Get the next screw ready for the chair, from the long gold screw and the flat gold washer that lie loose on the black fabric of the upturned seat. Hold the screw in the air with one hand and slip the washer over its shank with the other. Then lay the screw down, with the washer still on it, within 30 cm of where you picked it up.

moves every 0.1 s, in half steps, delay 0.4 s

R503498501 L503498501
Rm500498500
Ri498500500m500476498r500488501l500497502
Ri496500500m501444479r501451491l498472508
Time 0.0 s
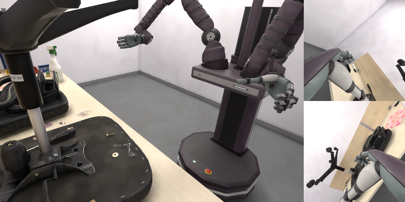C527 R472539517515487402403516483114t515476637i521609641m504609641r487610636l472611618e542473581 L580552374409503458458499591114t515524637i521391641m504391641r487390636l472389618e638467430

Ri495500500m502435453r502430464l501433494
Ri496500500m502458448r503444438l505427459
Rm502485466r502475453l506459441
Rr502495480l504491459
Rm500499495r501500492l502502483
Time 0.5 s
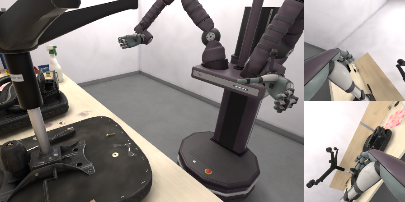C527 R472539517515487402403516483096t515476637i518609641m505563627r488572631l470589625e542473581 L580552374409503458458499591114t515524637i521391641m504391641r487390636l472389618e638466430

Rr500501494l501501494
Lm500502500
Li498500500m500520499r500512501l500503502
Li496500500m500552482r501549491l498528508
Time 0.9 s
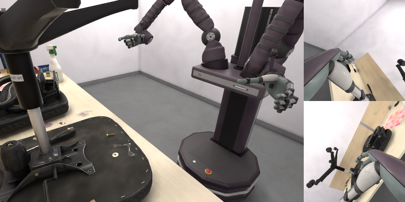C527 R472539517515487402403516483082t515475637i515609641m507535582r491531576l477531567e542473581 L580552374409503458458499591114t515524637i521391641m504391641r487390636l472389618e638466430

Li495500500m502564459r502570464l501567494
Li496500500m503546445r503556438l505573459
Lr502525453l506541441
Lr502504475l504509459
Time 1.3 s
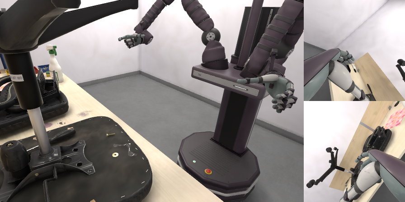C527 R472539517515487402403516483082t515475637i515609641m506535580r491532570l478532563e542473581 L580552374409503458458499591111t515524637i520391641m504406640r488400637l472392620e638466430

Lm500501496r501500492l502498483
Rt500501500i500499500 L502500499t500499500i500501500m500500498l501499494
R503500492502498504500t500511502i500488500 L493504495502502499500t500489502i500512500r500500498
R501504481504496512500t500514502i500488500 L477514485503504496500t500486502i500512500
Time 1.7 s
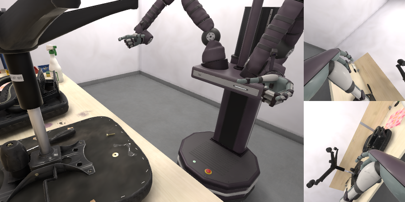C527 R472539517515487402403516483082t515475637i515609641m506535580r491532570l478532563e542473581 L580552374409503458458499591082t515525637i515391641m507465582r491468576l476470573e638466430

R499510467507492519500t500515502i500488500 L458522477505508493500t500485502i500512500
R496518453511488526500i500488500 L444528470506510490500i500512500
R496522441514484531500i500488499 L439530469507510487500i500512499
R496524432517482536500i500488492 L437532470507510487500i500512492
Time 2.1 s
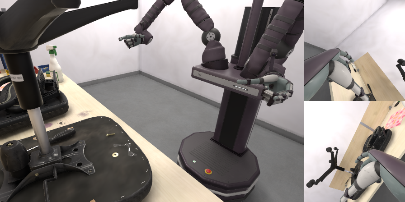C527 R472539516515487402403515483072t515481638i515601641m506535580r491532570l478532563e542473581 L580553374409504458458499591072t515519638i515399641m507465580r491468570l478468563e638467430

R496526428519482540500t500504498i500488485 L437534470506512486500t500496498i500512485
R495526426519480540500t500508495i500489485 L436532468507512487500t500492495i500511485
R497526425517480541500t500511490i500489491 L436532468506512486500t500489489i500511491
R497526425517480541500t500511485i501489497 L436532468506512486500t499489485i500510497
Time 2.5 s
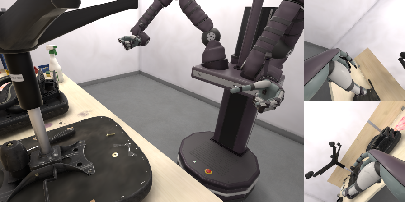C527 R471543508524497403403502476051t515494641i515585640m506535580r491532570l478532563e538476580 L570558369407510463463498593051t515506641i515415640m507465580r491468570l478468563e634469428

R497526425519482540500t499511487 L435532471506512486500t499489487i500506500
R497526425519482542500t499511492i500495500 L435532471506512486500t500489493
R498526422519482542500t500509497i500496500 L434530473506512486500t500495497i500501500
R498526422518480543500t500502499i500498499l500500499 L434530473507512483500t500496499
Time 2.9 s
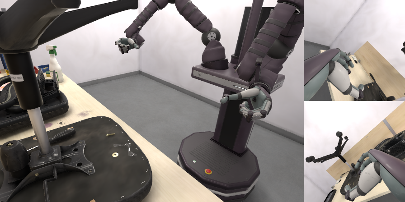C527 R471549496534513407408483464032t516505632i515569623m506535580r491532570l478532563e531481576 L558564364406518470470497595032t516495632i515431623m507465580r491468570l478468563e629472426

R498526422517480541500t501507498i502491496m500500497r500500497l500500497 L432530474504512482500t500497500
R499526424519480540500t500502500i500499500m500501500r500499500l500500499 L432530477504514482500t500501500e457526500
R499526424519482540500t501502500m500500501r500500501l500500501 L431530480503514480500t501499499i501504498m500500499r500500499l500500499
R499528424519482542500t500501500i499500501r500500501 L429528481503516480500t501500500i500501500m499500500r499500500
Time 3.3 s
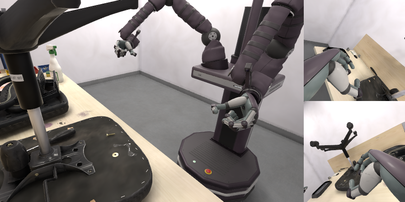C527 R470555483538532413419466452015t515518622i516562623m506535580r491532570l478532563e526484571 L547571359406527478476496597019t515484622i515435623m507465580r491468570l478468563e624476424

R501528423519482542500t501508498i502492496m500500497r500501497l500501498 L428528483502516478500t500497500i500503499m500500499r500500499l500500499
R501528423519480542500t500501500i500501500m500500501r501500500l500500501 L429528485501516477500i500498501m500500501r500500501l500500501
R501528420517480541500t500500501r500500501l500500501 L428528488501516477500t500499500l500500501
R501530423517480541500m500500502 L430526491500516475500
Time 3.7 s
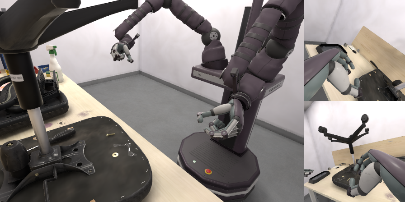C527 R469560471539550422435455439012t516521621i516560622m506535579r491532570l478532562e522488563 L535577356408538486484496599016t515482621i516438622m507465579r491468570l478468563e617481424

R502530422517482541500 L432524495500516475500
R502530422519482542500 L434520498500516475500
R502530422519482542500 L436518502499516476500
R501530420519482542500 L437518504499516476500
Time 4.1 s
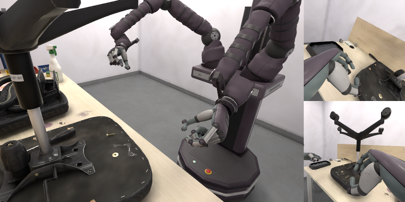C527 R469566459534564432452449428008t516524621i516559622m507535580r492532570l478532563e519490554 L524582354412548495492497600014t515480622i516436623m506465580r491468570l478468563e610486424

R501532420518482543500 L438516507497514477500
R504532421518480543500 L442514510497514477500
R502534422518480543500 L445512515496514475500
R502534422519480540500 L446510517494514476500
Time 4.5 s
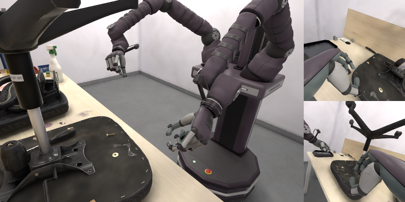C527 R468573445523580444476449418009t516524622i516561622m507535580r491532570l478532563e518493544 L511587354421562504502497600015t516480622i516436623m506465580r491468570l478468563e602491428

R503536419519482540500 L448508521494514476500
R504536421518482543500 L449508524494514476500
R504538421518482543500 L451506528493514474500
R504538421518480543500 L452506529493514474500
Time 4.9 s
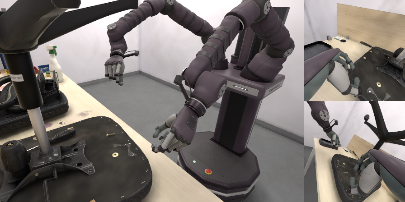C527 R467579432508589455498455411009t516524622i516561622m507535580r491532570l478532563e519496532 L501591356431572509511497599015t516480622i516436623m506465580r491468570l478468563e592498433

R503542419518480543500 L454502533492514475500
R502544418518480543500 L455502535492512477500
R500546419517482541500 L455508535492512475500
R500548419517482541500 L450516535492512477500
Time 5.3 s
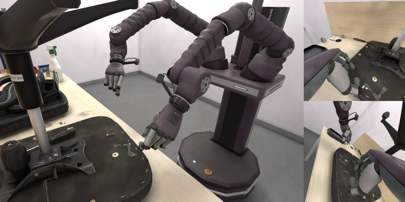C527 R466586419491593464518466408009t516524622i516561622m507535580r491532570l478532563e521500518 L493593360444582512519499598015t516480622i516436623m506465580r491468570l478468563e584505440

R499548424516482539500 L449532529493512479500
R499546433515484533500 L448546518493510483500
R497540447511488526500 L459550508495508487500
R499534462507492519500 L470544502
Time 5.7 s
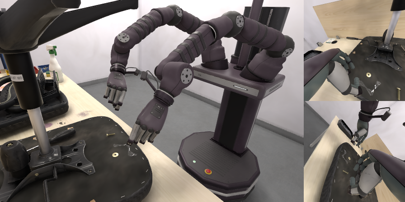C527 R465594406473592472535482408009t516524622i516561622m507535580r491532570l478532563e526508503 L485594365457590512526500596015t516480622i516436623m506465580r491468570l478468563e578513446

R499524476504496512500 L484530499
R500514487502498508500 L493518499
R500508496 L499508498
hold
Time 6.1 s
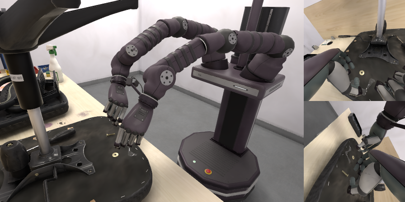C527 R463602395459588477545497411009t516524622i516561622m507535580r491532570l478532563e532520491 L477602368468594511532500595015t516480622i516436623m506465580r491468570l478468563e575529445

L503502501
hold
R503498501
hold
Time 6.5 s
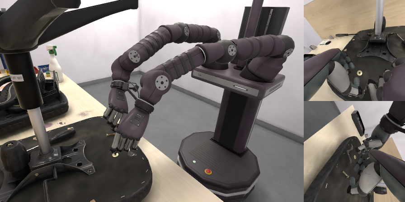C527 R462605392456587477546500411009t516524622i516561622m507535580r491532570l478532563e534527487 L475605368468594511532500595015t516480622i516436623m506465580r491468570l478468563e576539442

hold
hold
hold
hold
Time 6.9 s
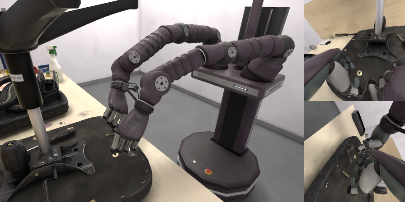C527 R462605392455587477546500411009t516524622i516561622m507535580r491532570l478532563e534527487 L475606367468594511532500595015t516480622i516436623m506465580r491468570l478468563e576541441

R505496504
hold
R505494504
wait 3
R501504502500504500500 L499502503502496508500
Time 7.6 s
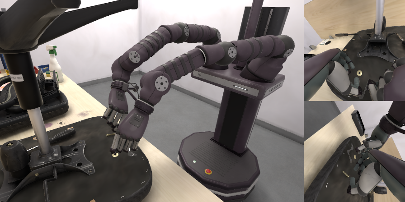C527 R462605392455587477546500411009t516524622i516561622m507535580r491532570l478532563e534527487 L475606367468594511532500595015t516480622i516436623m506465580r491468570l478468563e576541441

R497508499500508500500 L493508499505492518500
R494516497500512500500 L487514498507488526500
R491518496500514500500 L485518497508488528500
R491520496500514500500 L487520498507490526500
R494520497498512501500 L489520497505492522500
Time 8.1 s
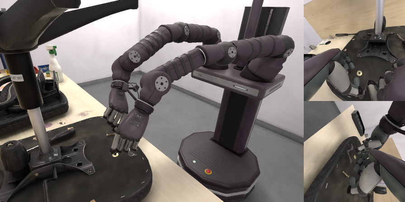C527 R462605392455587477546500411009t516524622i516561622m507535580r491532570l478532563e534526487 L475606367467594511532500595015t516480622i516436623m506465580r491468570l478468563e576541442

R497516499 L495518498503494514500
R501516502 L498514501
R502512504 L501512502
R504512503 L504514503
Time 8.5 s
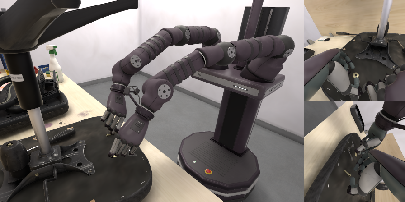C527 R461608392454587481539500408009t516524622i516561622m507535580r491532570l478532563e535530485 L471609367453587512526500597015t516480622i516436623m506465580r491468570l478468563e576542442

R503508501 L505514502
R504506503 L505512502
L504506503
R502498504
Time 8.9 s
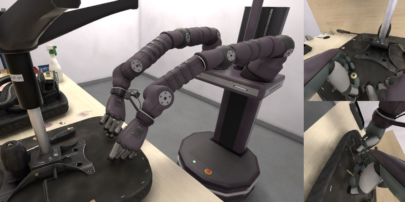C527 R460611391453587482536500407009t516524622i516561622m507535580r491532570l478532563e536533485 L470612366447584512523500597015t516480622i516436623m506465580r491468570l478468563e576545442

hold
Li499500500
hold
R504498503
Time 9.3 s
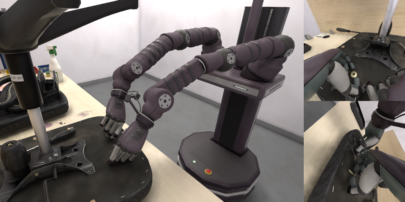C527 R460613391453586482536500407009t516524622i516561622m507535580r491532570l478532563e536534485 L470614366447584512523500597015t516481621i516436623m506465580r491468570l478468563e577548441

R504500503t501505500i500496501 Lt500495500i500505500
R504502503 L505504504
R504504503i501495500 Li501505500
Ri501494499 L506506503i501505500
Rt500501500i500494500 Lt500498500i501505500
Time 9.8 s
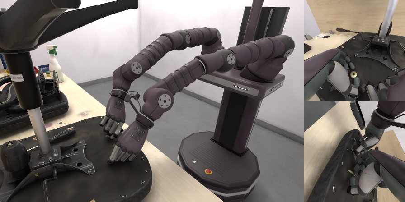C527 R460613391453586482536500407009t516524622i516560622m507535580r491532570l478532563e536535485 L470614366447584512523500597015t516480621i515436623m506465580r491468570l478468563e577548441

Rt500502500i500495500 Li500505500
Rt500503500i500495500 Lt500496500i500505500
Ri501494500 Li500505500
Rt501503500 Lt500496500i501505500
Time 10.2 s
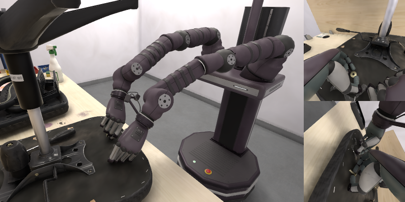C527 R460614391453586482536500407000t517529622i517554623m507534580r491532570l478532563e536535485 L469614366447584512523500597007t517476621i517442623m506465580r491468570l478468563e577548441

Rt500501500i500499500 Lt500496500i501505500
Rt500501499i500498498m500501500r500500499l500500499 Li500504500
Rt500503498i501495497m500500497r500500496l500500497 Lt500497500i500504500
Ri501495497m500500496 Lt499501500i499500500
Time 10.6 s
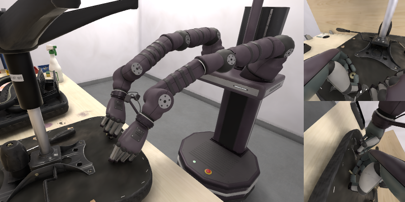C527 R460614391453586482536500407000t517532622i517549624m507534579r491532570l478532563e536535485 L470614366447584512523501597001t517472621i517448623m507465580r491468570l478468563e577548441

Rm500500496r500500496l500500497 Lt499498499i500503499m500500498r500500498l500500498
Rm500500496r500501496l500501497 Lt500496499i501504498m500500496r500500496l500500497
Rm500500496l500501497 Lm500500496l500500497
R501494502t500505498i501495497m500500496r500501497l500501497 L506498503i501503499m500500496r500500496l500499497
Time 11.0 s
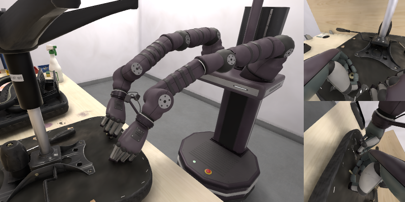C527 R460614391453586482536500407000t517532621i518548623m507535578r491532567l478532561e536535485 L470614366447584512523501597000t518469621i518452622m507465580r491468570l478468563e577549441

R501486502t500503499i500496498m500500496r500501497l500501497 L505490502t499497500i500503499m500500496r500499496l500499497
R503478501499502498500t500502499i500497499m500501498r500501498 L504480503501500502500m500500496l500499497
R504470503498502496500m500501500r500501500 L505470504499502503500t500496499i500503499m500500496r500499497l500499497
R505468502495504491500m500501502r500500502l500500501 L505458509498504505500t500497499m500500496r500499497l500499497
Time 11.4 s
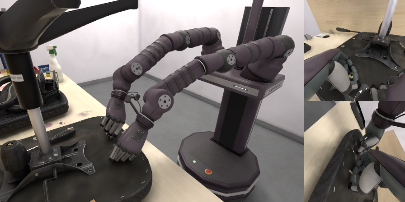C527 R460614391453586482536500407000t517532621i517548623m507535572r491533563l478533557e536535485 L470614366447584512523500597000t518467620i518455621m507465576r491468567l478468560e577549441

R504470503493508486500l500500502 L511452512497508511500m500499497r500499497l500499497
R504472503489512479500 L510454515497510515500t501496499i501504498m500499497r500499497
R505478504490510480500 L511468512498510513500m500499498r500499498l499499498
R505488504 Lt500496499m500498498r500498498
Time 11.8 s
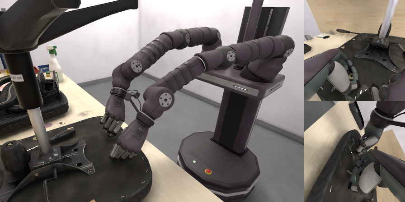C527 R460611391454587482536499407000t517532621i517548623m507536570r491535561l478534554e536534485 L470611366446584513524500597000t517466621i518455622m507465570r491467562l478467556e576545442

L505494504l500499499
Lm500499499
Lt500499500i500501500m500501502r500500501l500500501
Lm500501503r500501503l500501502
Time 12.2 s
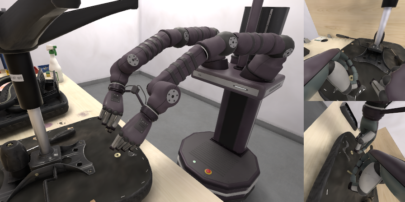C527 R460607391463590479530490405000t517532621i517548623m507536571r491534562l478534556e534532486 L471605368441580514528504596000t517466621i518455622m507464567r491465558l477465553e576531444

R504496503498502496500 L503498501499500498500t500502500i500498500m500501504r500502504l500502503
R504496503496504493500 L504500500500498496500t499508500i498490500r500502506l500502505
R504494503493506486500 L504500500499498494500t499512501i498483500m500501508r500503508l500501506
R504492503488510481500 L504502500499496494500t499511500i498484500m500501505r500502508l500501506
R505490504483514473500 L504500498499496494500i499491500m500500507l501501505
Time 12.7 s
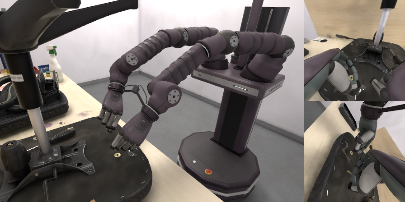C527 R461607391464591479529490405000t517532621i517548623m507536571r491534562l478534556e534532487 L471605369441580514529504596000t517466622i518455623m507463568r491464559l477465553e576530443

R505488504481518467500 L504502498501496493500m500500505
R505488504480520461500 L504500498499498494500
R506488503480520461500 L504504500500498491500
R506490503477520460500 L504502498498498492500
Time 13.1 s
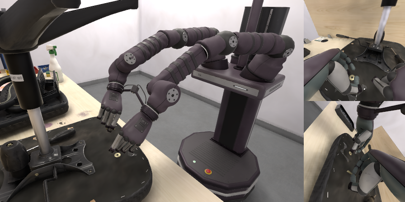C527 R461607391469592477525484405000t517532621i517548623m507536571r491534562l478534556e533534487 L471605368443581514528504596011t516478622i516438623m507465575r491468568l477467560e576531444

R504488503477520460500 L504500498498496492500
R501490502477520460500 L504502498499496494500
R503490501477520460500 L504504500499496494500
R503492501477520460500 L504504500501498493500
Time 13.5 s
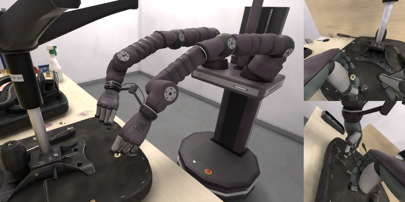C527 R462605391485594469510470405000t517532621i517548623m507536571r491534562l478534556e530535490 L471606368447584513526502596015t516480621i516435623m507465580r491468570l478468563e575533444

R503492501477520460500 L504502500501498493500
R500492500478520462500 L504504500501498493500
R499492498480520461500 L506504499499496494500
R499492498480520461500 L504504500498498492500
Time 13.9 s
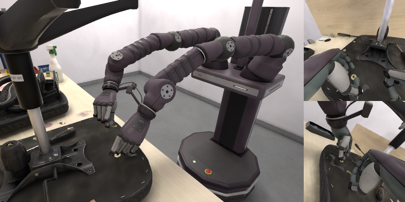C527 R463604390502590457491458410000t517532621i517548623m507536571r491534562l478534556e526538494 L472607367450586511524502597015t516480621i516435623m507465580r491468570l478468563e575537444

R502492499477520460500 L504504498498498492500
R504494500477522460500 L504504500499498494500
R507494501477520460500 L506502499500498496500
R505492502480518465500 L505500502
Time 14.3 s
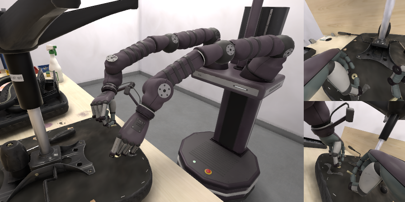C527 R463602389517582445470451418000t517532621i517548623m507536571r491534562l478534556e524541497 L472608367454588510523501597015t516480621i516435623m507465580r491468570l478468563e575540443

R505494502483514473500
R505494502488510481500
R505496502494506488500 L505498504500500500500
R504496503496504493500 L506498503
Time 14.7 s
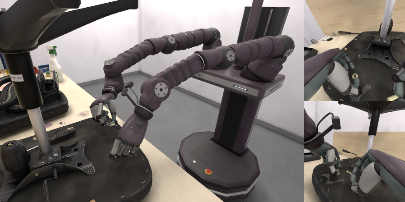C527 R463601387527569433449451430000t517532621i517548623m507536571r491534562l478534556e521543501 L472609366457590509522500598015t516480621i516435623m507465580r491468570l478468563e576546442

hold
hold
hold
hold
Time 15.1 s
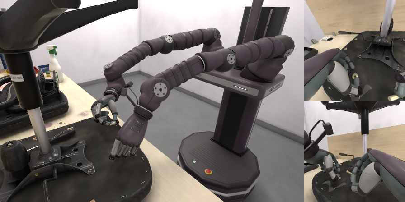C527 R464600387531559425438453437000t517532621i517548623m507536571r491534562l478534556e519544504 L472609366458590509522500598015t516480621i516435623m507465580r491468570l478468563e577548441

hold
L505508504
L504518503501500502500
L505524502
L505520502
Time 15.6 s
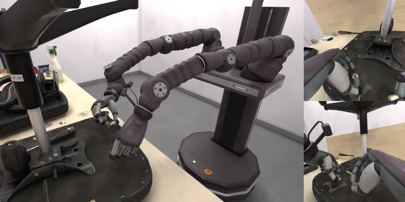C527 R464600387531558425436454438000t517532621i517548623m507536571r491534562l478534556e519544504 L472609366458590509522500598015t516480621i516435623m507465580r491468570l478468563e577548441

L506514503
L505508504
L506504503
hold
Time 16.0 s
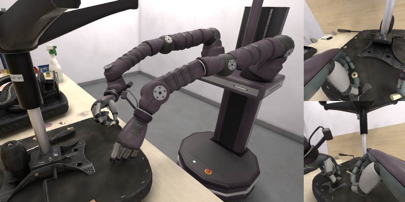C527 R464600387531558425436454438000t517532621i517548623m507536571r491534562l478534556e519544504 L472613366458590510522500598015t516480621i516435623m507465580r491468570l478468563e578553440

hold
hold
L506502503t500496500i500505500e499494503
L506504503e498490501
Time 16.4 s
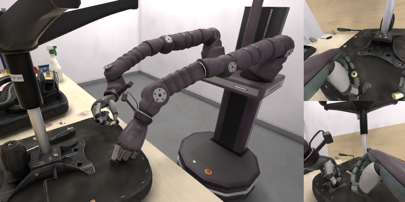C527 R464600387531558425436454438000t517532621i517548623m507536571r491534562l478534556e519544504 L472614366457590510522500598015t516480621i516436623m507465580r491468570l478468563e579554439

Li500505500
Lt500497500i501505500
hold
Lt500498501i501504501
Lt500497501i500504501
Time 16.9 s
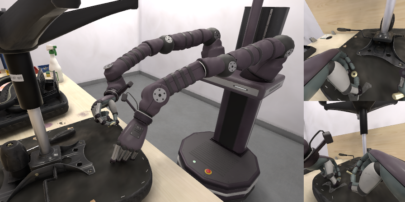C527 R464600387531558425436454438000t517532621i517548623m507536571r491534562l478534556e519544504 L472614366457590509522500598011t516478621i516439622m507465580r491468570l478468563e578553440

Rt501502500i501497498m500500501r500499501 Li500505500
L508504503t500496500i500505500
Lt500496500i500505500
Lt500496500i501505500
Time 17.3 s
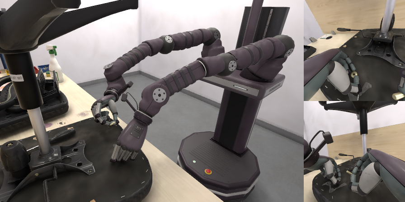C527 R464600387531558425436454438000t517532621i517548623m507536571r491534562l478534556e519544504 L472614366457590509522500598006t517475621i517444623m507465580r491468570l478468563e578552439

Lt500497500i501505500
Lt500497500
Lt500497500
Lt500496500
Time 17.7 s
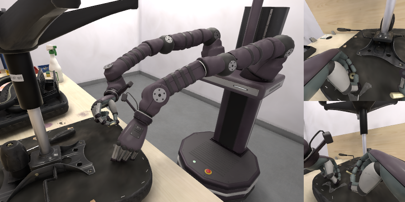C527 R464600387531558425436454438000t517532622i518548623m507536572r491533563l478534556e519544504 L472614366457590509522500598000t517471622i517450623m507465580r491468570l478468563e578552439

L507502505t500496500
L507496505t500496500
L507488505t500496500
L505476504t499500500
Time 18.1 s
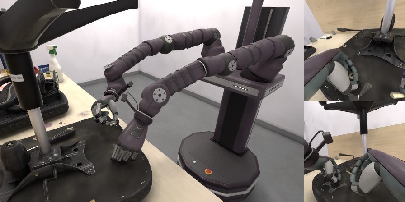C527 R464600387531558425436454438000t517531622i518548623m507536572r491533563l478534556e519544504 L472614366457590509522500598000t518467621i518454623m507465580r491468570l478468563e578552439

L505466506498502505500t500498499i500504498m500500498r500500498l500500498
L507456510498508510500t500498498m500500496r500500496l500500497
L514450513498514517500m500500496l500500497
L515450517497520524500t501497498i501504497m500500496r500500496l500500497
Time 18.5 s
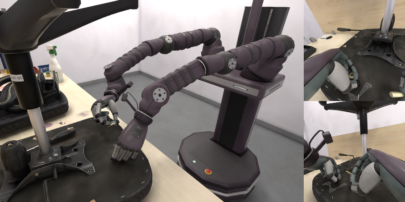C527 R464600387531558425436454438000t517531622i518548623m507536572r491533563l478534556e519544504 L472614366457590510522500598000t518465622i518453624m507465580r491468570l478468563e578550440

L517456520495524530500t501496498m500500496r500499496l500500497
L516464523494526532500t500495498i501504497m500500496l500499497
L515470524494528532500i501504498m500500496r500499497l500499497
L513476525494528532500t500498499i500502499m500500496r500499497l500499497
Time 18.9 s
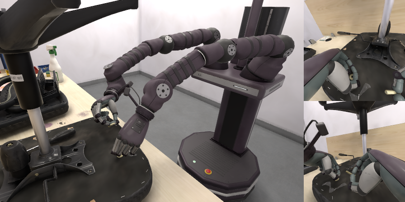C527 R464600387531558425436454438000t517531622i518548623m507536572r491533563l478534556e519544504 L472608367454588511525502597000t517466622i518454623m507464576r491468567l478468560e576536443

L510478524494528532500m499499498r500499498l499499498
L510478524495528534500t500499499i500501499m499499500r500499500l499499500e563488409
L509478522495530534500m500500502r500500502e563504413
L509480522498530535500m500500502l500500502
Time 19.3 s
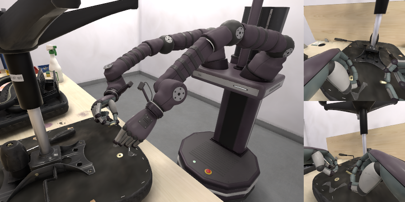C527 R464600387531558425436454438000t518531622i518548623m507536572r491533563l478534556e519544504 L474601371441579516538510592000t517465621i518455622m507464571r491467562l478467556e579519440

L508484523498530535500m500500502
L508486523498530535500r500500501
L506490524496530536500
L503494523495530534500m500500501
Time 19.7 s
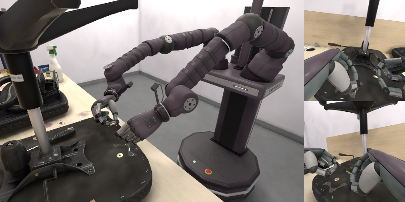C527 R464600387531558425436454438000t518531622i518548623m507536572r491533563l478534556e519544504 L475597375430568523549522584000t517466621i518454623m507464570r491466561l477466555e589514426

L500498522497528533500
L495502521497524529500
L492508520499520523500
L489510514499514519500t500498500
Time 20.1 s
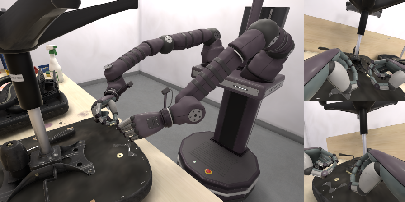C527 R464600387531558425436454438000t518531622i518548623m507536572r491533563l478534556e519544504 L475594379423554534557534574000t517466621i518454623m507464571r491466563l477466556e597519416

L489512513499510512500
L490510507
L494508505
L497502504501500502500
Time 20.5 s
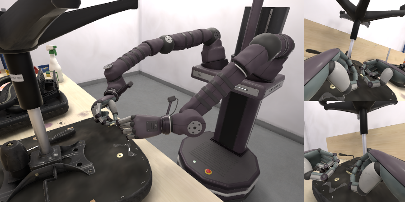C527 R464600387531558425436454438000t518531622i518548623m507536572r491533563l478534556e519544504 L474593383421542544561546565000t517466621i518454623m507464572r491466563l477466556e599530412

hold
hold
hold
hold
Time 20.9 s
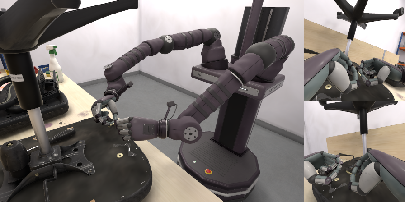C527 R464600387531558425436454438000t518531622i518548623m507536572r491533563l478534556e519544504 L472595385421538548561550562000t517466621i518454623m507464572r491466563l477466556e597537412

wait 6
L504496503
hold
hold
L503496501
hold
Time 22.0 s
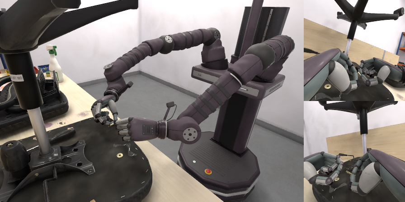C527 R464600387531558425436454438000t518531622i518548623m507536572r491533563l478534556e519544504 L472595385421537548561550562000t517466621i518454623m507464572r491466563l477466556e597537412

hold
R504496503
Re503504496 Le501508502
Re501506497 L503496501e500508500
R503496501t499502499i500498499e498508501 Le502508499
Re497508504 Le503508501
Re496510505 Le504510500
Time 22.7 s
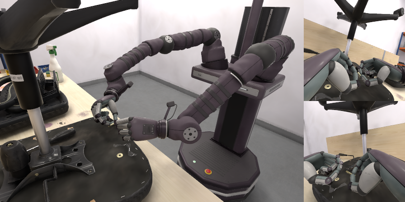C527 R464600387531558425436454438000t518531622i518548623m507536572r491533563l478534556e519544504 L472595385421537548561550562000t517466621i518454623m507464572r491466563l477466556e597537412

Re497512506 L502496504e506514499
Re498514505 Le506516499
Re498514505 Le506516499
R504496503e500514504 L501496502e505516502
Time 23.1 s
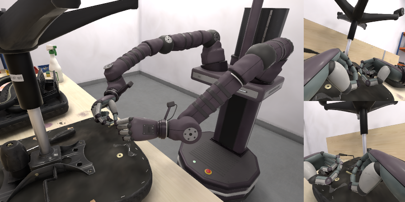C527 R464600387531558425436454438000t517531622i518548623m507536572r491533563l478534556e518544505 L472595385421537548561550562000t517466621i518454623m507464572r491466563l477466556e598537412

R504498503e501514502 Le505516502
Re503516501 Le504518503
L503498501
L503500501
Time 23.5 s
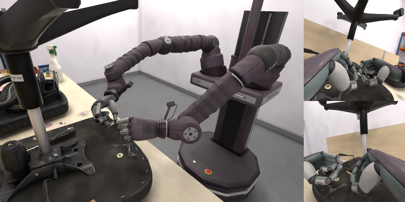C527 R464600387531558425436454438000t517531622i518548623m507536572r491533563l478534556e517546507 L472595385421537548561550562000t517466621i518454623m507464572r491466563l477466556e599539412

hold
hold
hold
L503498501
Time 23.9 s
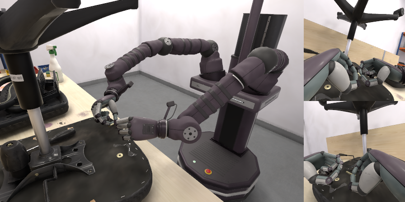C527 R464600387531558425436454438000t517531622i518548623m507536572r491533563l478534556e517547508 L472595385421537548561549562000t517466621i518454623m507464572r491466563l477466556e600540412

hold
hold
L504496498499496494500t500499499m500500501
L505496493498492488500t500503500i500496500m500500503r500501502l500501502
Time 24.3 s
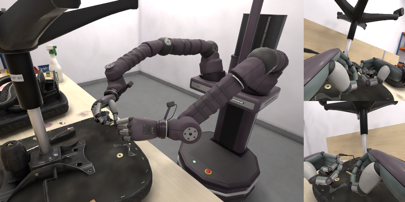C527 R464599387531558425436454438000t517531622i518548623m507536572r491533563l478534556e517547508 L472595385421537548561550562000t517466621i518454623m507464572r491466563l477466556e600540412

L507496487498486479500t499511501i498487501m500501506r500502505l500502504
L510498484499482471500t499512501i498483500m500501507r500501506l500501505
L510498481498480465500t499511502i498487500m500501504r500501505l500501504
L511500478496478462500t499505500m500500502
L509504477498478461500
L506506477498476461500
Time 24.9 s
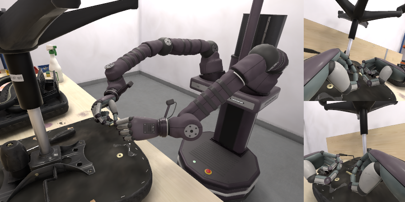C527 R464600387531558425436454438000t517531622i518548623m507536572r491533563l478534556e517547508 L473595384421542545561546564000t517470622i517448623m507465575r491467566l477468559e601537413

L506508477498476461500
L504508478497476459500
L504510478495476460500
L501512477495476460500
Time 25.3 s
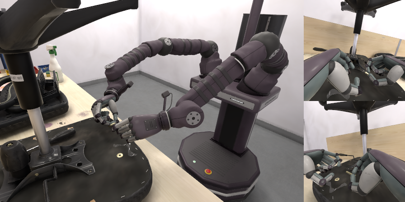C527 R464599387531558425436454438000t517531622i518548623m507536572r491533563l478534556e517547508 L474597379427559535561534571015t515480622i515435623m507465580r491468570l477468563e600527417

L500516478496476462500
L498518479498476461500
L497520477498476461500
L495522478496476462500
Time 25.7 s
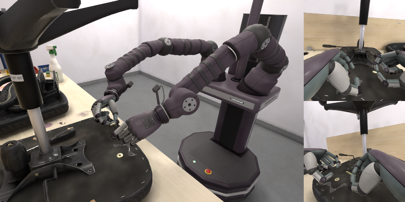C527 R464600387531558425436454438000t517531622i518548623m507536572r491533563l478534556e517547508 L476599375438575525557522579015t515480622i515435623m507465580r491468570l477468563e594522426

L496522479495478464500
L496522484495482469500
L498516488497486477500
L503512492499490485500
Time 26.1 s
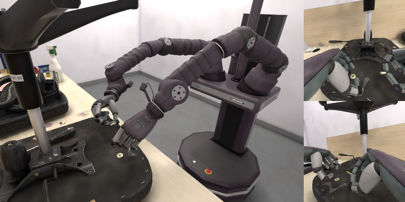C527 R464600387531558425436454438000t517531622i518548623m507536572r491533563l478534556e517547508 L476603370454587516550510586015t515480622i515435623m507465580r491468570l477468563e586526434

L503506496500492491500
L505504497499496494500
hold
hold
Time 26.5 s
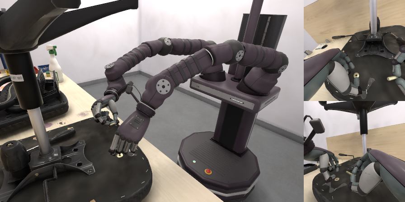C527 R464600387531558425436454438000t517531622i518548623m507536572r491533563l478534556e517547508 L476607367468594511542504591015t515480622i515435623m507465580r491468570l477468563e581540436

hold
hold
hold
hold
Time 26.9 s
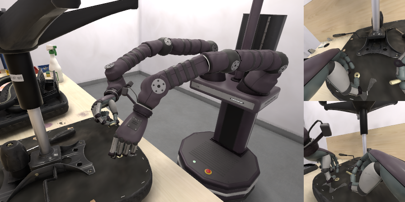C527 R464600387531558425436454438000t517531622i518548623m507536572r491533563l478534556e517547508 L476609366474596509538502592015t515480622i515435623m507465580r491468570l477468563e579548437

hold
L506498503
hold
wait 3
L502502504
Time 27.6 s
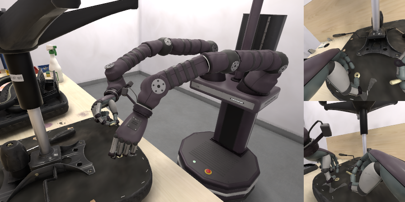C527 R464600387531558425436454438000t517531622i518548623m507536572r491533563l478534556e517547508 L476609366474596509538502592015t515480622i515435623m507465580r491468570l477468563e579548437

L502510504501500497500
L499518507503500496500e497560495
Re503506496 L502520504503500496500e502558487
Re503506496 L506514499e504538487
Re501506497 L506510499e503528492
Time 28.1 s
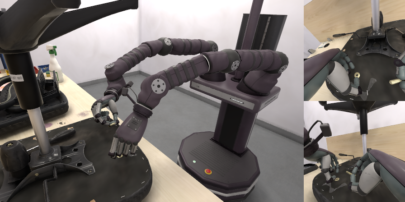C527 R464600387531558425436454438000t517531622i518548623m507536572r491533563l478534556e517547508 L476609366474596509538502592015t515480622i515435623m507465580r491468570l477468563e579547437

L506510499e503512494
Re502504495 L505510502e507500487
Re503504494 L505508502e508494485
Le506494490
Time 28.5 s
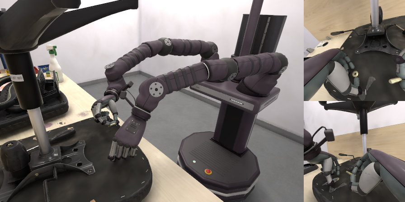C527 R464600387531558425436454438000t517531622i518548623m507536572r491533563l478534556e517548508 L475613366476597510538500592015t515480622i515435623m507465580r491468570l477468563e579556436

Lt500501500
hold
hold
hold
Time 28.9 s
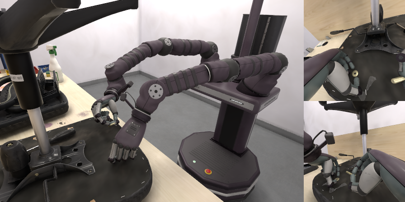C527 R464599387531558425436454438000t517531622i518548623m507536572r491533563l478534556e517547508 L475614366476597510538500592015t515480622i515435623m507465580r491468570l477468563e580556434

L505502504t501495500i501505500
R503498501 L505504504
Li500505500
Li500505500
hold
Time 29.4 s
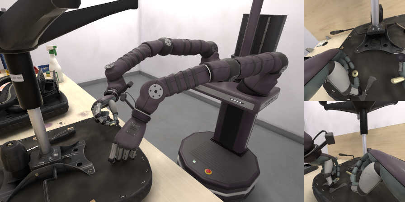C527 R464600387531558425436454438000t517531622i518548623m507536572r491533563l478534556e517547508 L475614366476597510538500592015t515480621i515435623m507465580r491468570l477468563e580556433

Lt500498500i501505500
Lt500497501i501505501
Lt500499501i500500501
Lt500498500i500502499m500500499r500500499l500500499
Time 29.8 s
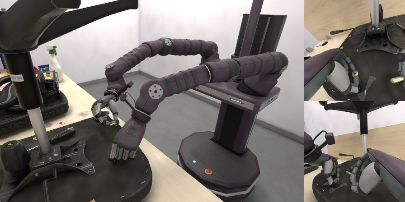C527 R464600387531558425436454438000t517531622i518548623m507536572r491533563l478534556e517548508 L475614366476597510538500592007t516476621i516442623m507465580r491468570l477468563e580557434

Lt500496499i501504497m500500496r500500496l500499497
hold
Lm500500496r500500496l500499497
Li500505497m500500496r500499496l500499497
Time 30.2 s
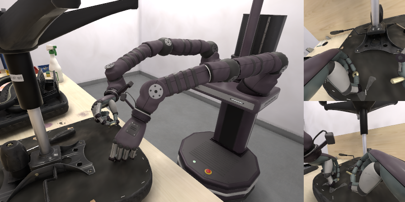C527 R464600387531558425436454438000t517531622i518548623m507536572r491533563l478534556e517548508 L475614366476597510538500592005t517475622i517444624m507465580r491468570l477468563e580556434

hold
Lm500500496r500499497l500499497
Lm500500496r500499497l500499497
L506496503
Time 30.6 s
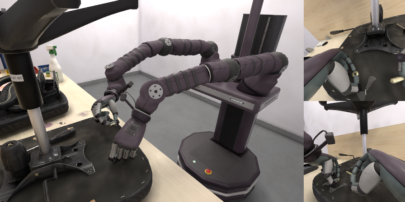C527 R464600387531558425436454438000t517531622i518548623m507536572r491533563l478534556e517548508 L475614366476597510538500592005t517474622i517444623m507465575r491468565l477467559e580556434

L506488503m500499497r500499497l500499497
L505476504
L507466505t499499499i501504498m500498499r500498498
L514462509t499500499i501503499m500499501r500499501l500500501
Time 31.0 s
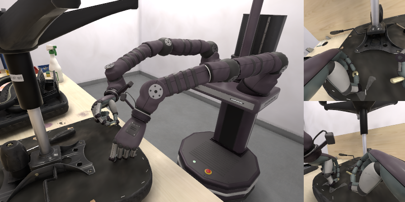C527 R464600387531558425436454438000t517531622i518548623m507536572r491533563l478534556e517548508 L475614366476597510538500592005t517474622i516444623m507465569r491466561l477466555e580556434

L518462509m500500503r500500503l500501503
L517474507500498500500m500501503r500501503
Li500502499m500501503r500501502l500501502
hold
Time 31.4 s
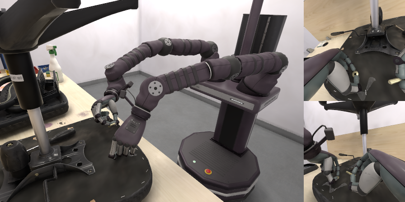C527 R464600387531558425436454438000t517531622i518548623m507536572r491533563l478534556e517547508 L475611366476597510538500592006t517475622i517444623m507464567r491465558l477465552e581553433

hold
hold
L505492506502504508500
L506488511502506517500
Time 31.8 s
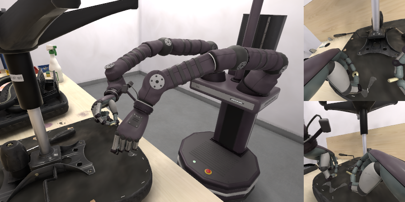C527 R464600387531558425436454438000t517531622i518548623m507536572r491533563l478534556e517547508 L477607367476597510538500593006t516475622i517444623m507465571r491466562l477466556e584543431

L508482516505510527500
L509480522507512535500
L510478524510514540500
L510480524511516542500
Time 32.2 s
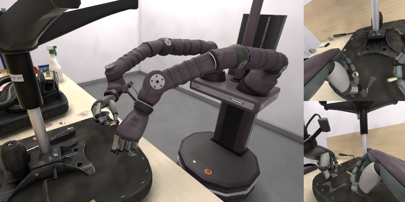C527 R464600387531558425436454438000t517531622i518548623m507536572r491533563l478534556e517547508 L477607367474596510539500592006t516475622i517444623m507465571r491466562l477466556e584542431

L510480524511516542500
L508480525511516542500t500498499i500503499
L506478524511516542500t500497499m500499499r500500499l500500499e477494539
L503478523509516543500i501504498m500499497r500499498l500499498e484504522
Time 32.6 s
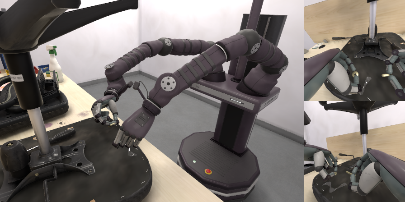C527 R464600387531558425436454438000t517531622i518548623m507536572r491533563l478534556e517547508 L477603371457589516544506589006t516475622i517444623m507465571r491466562l477466556e590527429

L500482522509516543500t500497498
L499484523509514543500m500499497r500499498l500499498
L497486524509514543500m500499497r500499498
L493488526511514542500
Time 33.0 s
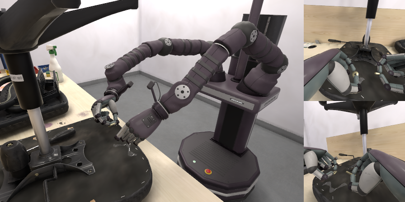C527 R464600387531558425436454438000t517531622i518548623m507536572r491533563l478534556e517548508 L476599375439575526551512585006t516475622i516444623m507464571r491466561l477466555e589521436

L492492524508514537500
L490498521507512530500
L489502517505508522500t499499499i500504498m500500501
L489504513504504516500t499500499i500503498m500501503r500501502l500500501
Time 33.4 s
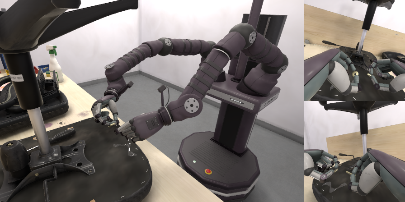C527 R464600387531558425436454438000t517531622i518548623m507536572r491533563l478534556e517547508 L475596379425556535554521582006t517474622i517443623m507463566r491464559l477465553e588523436

L491506509m500501504r500501503l500501502
L494502505m500501504r500501503l500501503
Lr500501502
hold
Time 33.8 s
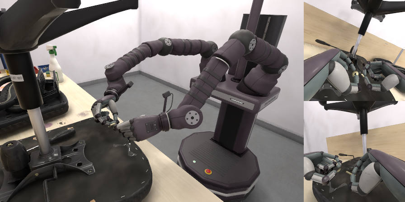C527 R464600387531558425436454438000t517531622i518548623m507536572r491533563l478534556e517547508 L473595383420542542555527579006t517474622i516443623m507463567r491464558l477465553e587528432

hold
hold
hold
hold
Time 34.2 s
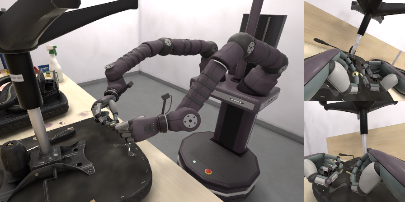C527 R464600387531558425436454438000t517531622i518548623m507536572r491533563l478534556e517547508 L471596384419540542555528579006t516475621i516444623m507464571r491466562l477466556e587531432

L501498502
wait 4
L502498499
hold
hold
L501498502
hold
hold
L501496502502502504500
L500494504505504506500
Rt500503498 L497494506510506511500
L493492508512508514500
L493492508512506514500
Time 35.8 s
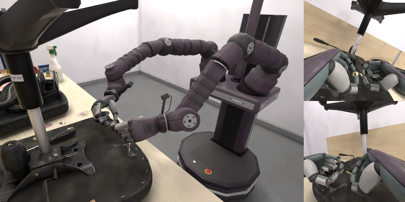C527 R464600387531558425436454438000t517531622i518548623m507536572r491533563l478534556e517547508 L471596384419540542555527579006t516475621i516444623m507464571r491466562l477466556e586531432

L495494507510506511500
L495494507506504508500
L497496506505504506500
L498498505
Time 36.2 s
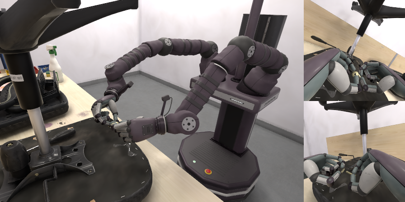C527 R464600387531558425436454438000t517532621i518548623m507536572r491533563l478534556e517547508 L470595385418532547556527579006t516475621i516444623m507464571r491466562l477466556e587533430

hold
L499500503
hold
hold
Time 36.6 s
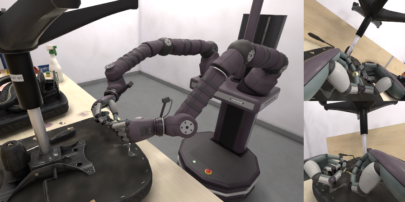C527 R464600387531558425436454438000t517532621i518548623m507536572r491533563l478534556e517547508 L469594386418527550557526578006t516475621i516444623m507464571r491466562l477466556e587537428

L503498501
hold
hold
L501498502
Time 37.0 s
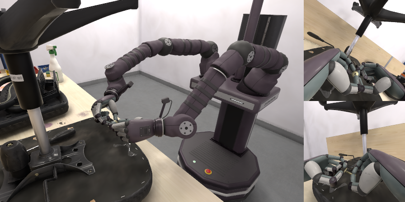C527 R464600387531558425436454438000t517532621i518548623m507536572r491533563l478534556e517547508 L468594387418526551557526578006t516475621i516444623m507464571r491466562l477466556e587538428

L499500503e493510508
hold
L497500504
L499500503
L499500503
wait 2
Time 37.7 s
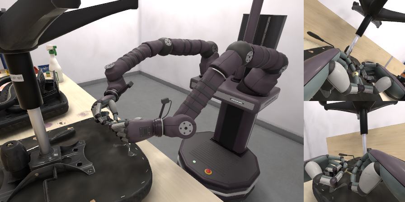C527 R464600387531558425436454438000t517532621i518548623m507536572r491533563l478534556e517548508 L468594387418526551557526578006t516475621i516444623m507464571r491466562l477466556e586538429

hold
L499500503
L497502504
L496504505
L495504503
L493504504
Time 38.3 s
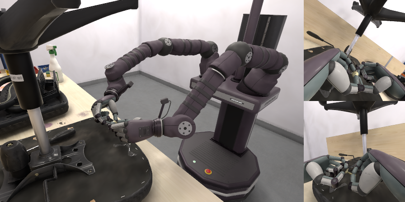C527 R464600387531558425436454438000t517532621i518548623m507536572r491533563l478534556e517547508 L468595387418526551557526578006t516475621i516444623m507464571r491466562l477466556e586539429

L494504505
hold
hold
hold
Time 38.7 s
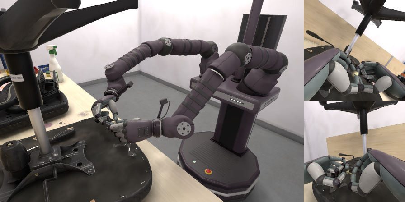C527 R464600387531558425436454438000t517532621i518548623m507536572r491533563l478534556e517547508 L467596387418526551557526578006t516475621i516444623m507464571r491466562l477466556e585540429

hold
Li500501500
L501498502t500501500i500501500
Lt500502500i500498500
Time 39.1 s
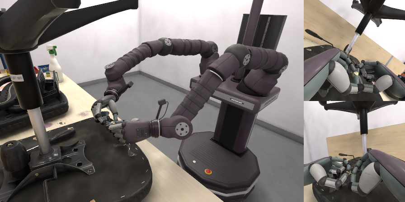C527 R464600387531558425436454438000t517532621i518548623m507536572r491533563l478534556e517547508 L466596388418526551557526578006t516475621i516444623m507464571r491466562l477466556e585541430

Lt499505501i499495500
Lt499509501i499488500m500500502r500501502l500501502
Lt499512504i499482504m500501505r500501505l500502504
L510492497t500512504m500501506r500501506l500502505
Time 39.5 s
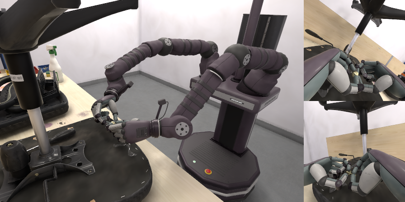C527 R464600387531558425436454438000t517532621i518548623m507536572r491533563l478534556e517547508 L465596388418526551557526578006t516475621i516444623m507464571r491466562l477466556e585541430

L519486493m500501505r500501505
L536474486498498496500m499500503l500500502
L551466480498494492500
R504498503506502499500 L567458477498490483500m500500501r500500501l500500501
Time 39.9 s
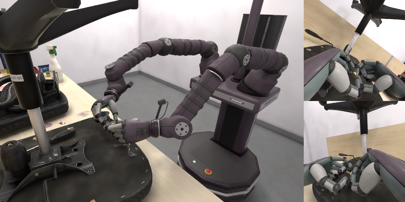C527 R464600387531558425436454438000t517532621i518548623m507536572r491533563l478534556e517547508 L465596388418526551557526578026t515487624i515427626m507465575r491467566l477468559e585541430

R504500503515506499500 L577456476497488477500
R504500500524510499500t500502500 L578458477497486472500m500500501
R506502499532512497500 L574464482498484470500
R504504500537514497500 L566470484497484468500e531418533
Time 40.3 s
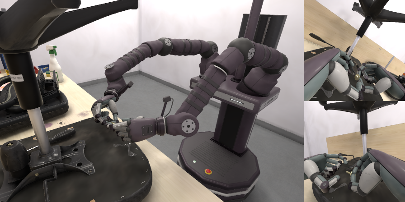C527 R464600387531558425436454438000t517532621i518548623m507536572r491533563l478534556e517547508 L471593385418528549556525579033t515493626i515424627m506465579r491468569l477468562e587535429

R503506501538516496500t501503499i501497498r500501499 L561474487497484468500
R500506500539518498500i501496498m500500499l500500499 L554478488495484469500
R502508499539518498500t500504499m500500498r500501498l500500498 L546482489497486472500
R502512499539516498500i500495497m500501497r500501497l500501498 L537486492497488477500
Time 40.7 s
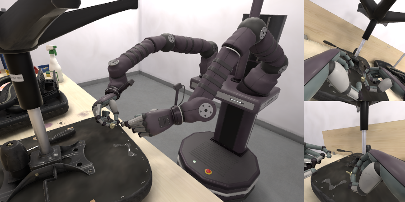C527 R464601387529568432432464436000t517532621i518548623m507536572r491533563l478534556e520541505 L484587381419542541552517584033t515493626i515424627m506465580r491468570l477468562e594517432

R502516499539516498500t500505498m500501497r500501497l500501498 L527490495498492483500
R502520499538514499500i501495497m500501497r500501497l499501498 L515492499499494489500
R504524498533514499500 L508494503
R504526498526510498500
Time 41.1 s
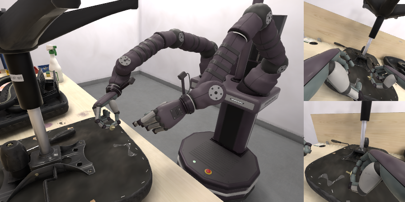C527 R464603388525581446425481436000t517532622i518548623m507536570r491535561l478534555e530535495 L493584378424556533546511588033t515493626i515424627m506465580r491468570l477468562e598506438

R504528500520508499500t501504499i501496498 L503498501499500498500
R503526501t500502499i500497498m500500501r500500501l501500501
R504520503507502501500m500499503r500499503l501499502
R502514504503502501500m500499504r500499504l500499503
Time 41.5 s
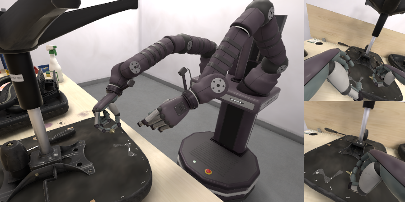C527 R464608388523590462420495440000t517532622i518548623m507537567r491536558l477535553e538539485 L495584378427561530544508590033t515493626i515424627m506465580r491468570l477468562e600502440

R502508504r500499503l500499502
hold
hold
Rm499500502r500499501l500499501
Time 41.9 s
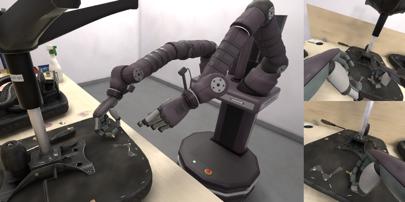C527 R464612388522592468419500442000t517532622i517548623m507536569r491535560l478534554e540546482 L496584377427561530544508589033t515493626i515424627m506465580r491468570l477468562e600502440

hold
hold
R504500503t500501500i500499500m501500500
Rt500499500i500499500m500500499l500501499
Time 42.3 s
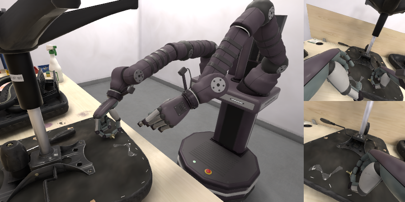C527 R464613388522592468418500443000t517532621i517548623m507536571r491534562l477534556e540547482 L496584377427561530544508589033t515493626i515424627m506465580r491468570l477468562e600502440

Rt500498500i500502500m500500499
R501500502t499495501i499505500
R501500502t499490501i499513499m500500502r500500501l500499502
Rt498481501i498522499m500501504r500499504l500498504
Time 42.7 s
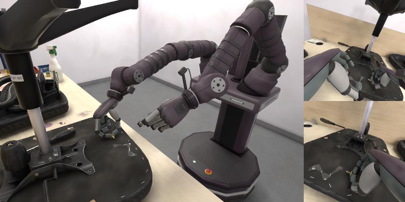C527 R464613388522592468418500443000t517532621i517548623m507536572r491534563l477533556e540547482 L496584377427561530544508589033t515493626i515424627m506465580r491468570l477468562e600502440

R504490503t498481505i498522504m500499507r500499505l500498505
R504480503t499488504m500499506r500499505l500499504
R505466504t500496502
R505456509500502500500m500500502
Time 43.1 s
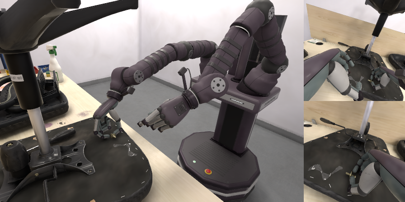C527 R464613388522592468418500443009t516523622i516558623m507536572r491533564l477533557e540548482 L496584377427561530544508589033t515493626i515424627m506465580r491468570l477468562e600502440

R507438521497508499500l500500501
R511424535495516498500
R518416556489528497500
R524418576487536496500
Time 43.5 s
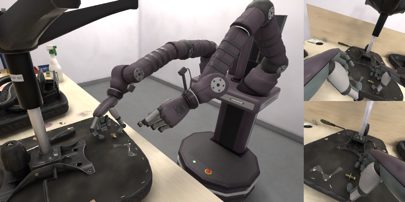C527 R464610388522592468418500443033t515507626i515576627m507535579r491532569l477532562e540546482 L496584377427561530544508589033t515493626i515424627m506465580r491468570l477468562e600502440

R526428590486542494500
R526440593486542494500r500500501
R525456582487538493500
R521466570488532495500
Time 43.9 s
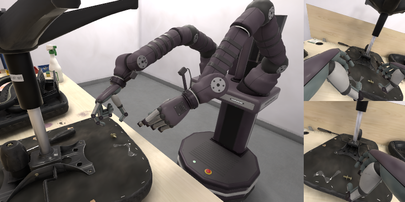C527 R466598394519590462412498452033t515508626i515576627m507535580r491532570l477532563e545529484 L496584377427561530544508589033t515493626i515424627m506465580r491468570l477468562e601502440

R516478553494524497500
R510484537495518498500 L503498501
R507492521
R504494512499506498500
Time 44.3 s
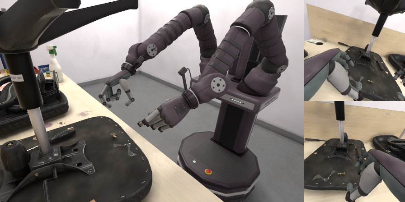C527 R470588408512586450404498474033t515508626i515576627m507535580r491532570l477532563e556507490 L496584378427561530544508589033t515493626i515424627m506465580r491468570l477468562e601502440

hold
hold
hold
hold
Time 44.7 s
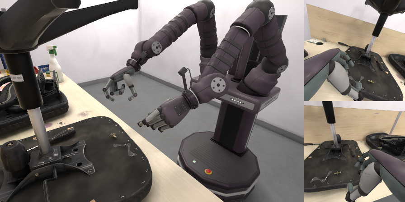C527 R471586414508584446401499484033t515508626i515576627m507535580r491532570l477532563e562501492 L496584377427561530544508589033t515493626i515424627m506465580r491468570l477468562e600502440

hold
hold
R501500502
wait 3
R501498502
hold
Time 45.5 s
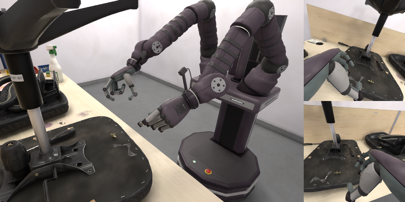C527 R471586414508584446401499484033t515508626i515576627m507535580r491532570l477532563e563501492 L496584377427561530544508589033t515493626i515424627m506465580r491468570l477468562e601502440

hold
hold
hold
hold
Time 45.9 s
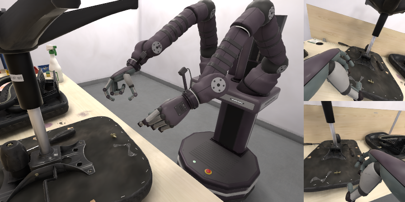C527 R471586414508584446401499484033t515508626i515576627m507535580r491532570l477532563e562501492 L496584377427561530544508589033t515493626i515424627m506465580r491468570l477468562e601502440

hold
hold
hold
hold
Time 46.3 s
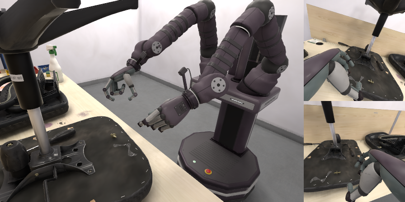C527 R471586414508584446401499484033t515508626i515576627m507535580r491532570l477532563e562501492 L496584377427561530544508589033t515493626i515424627m506465580r491468570l477468562e601502440

done
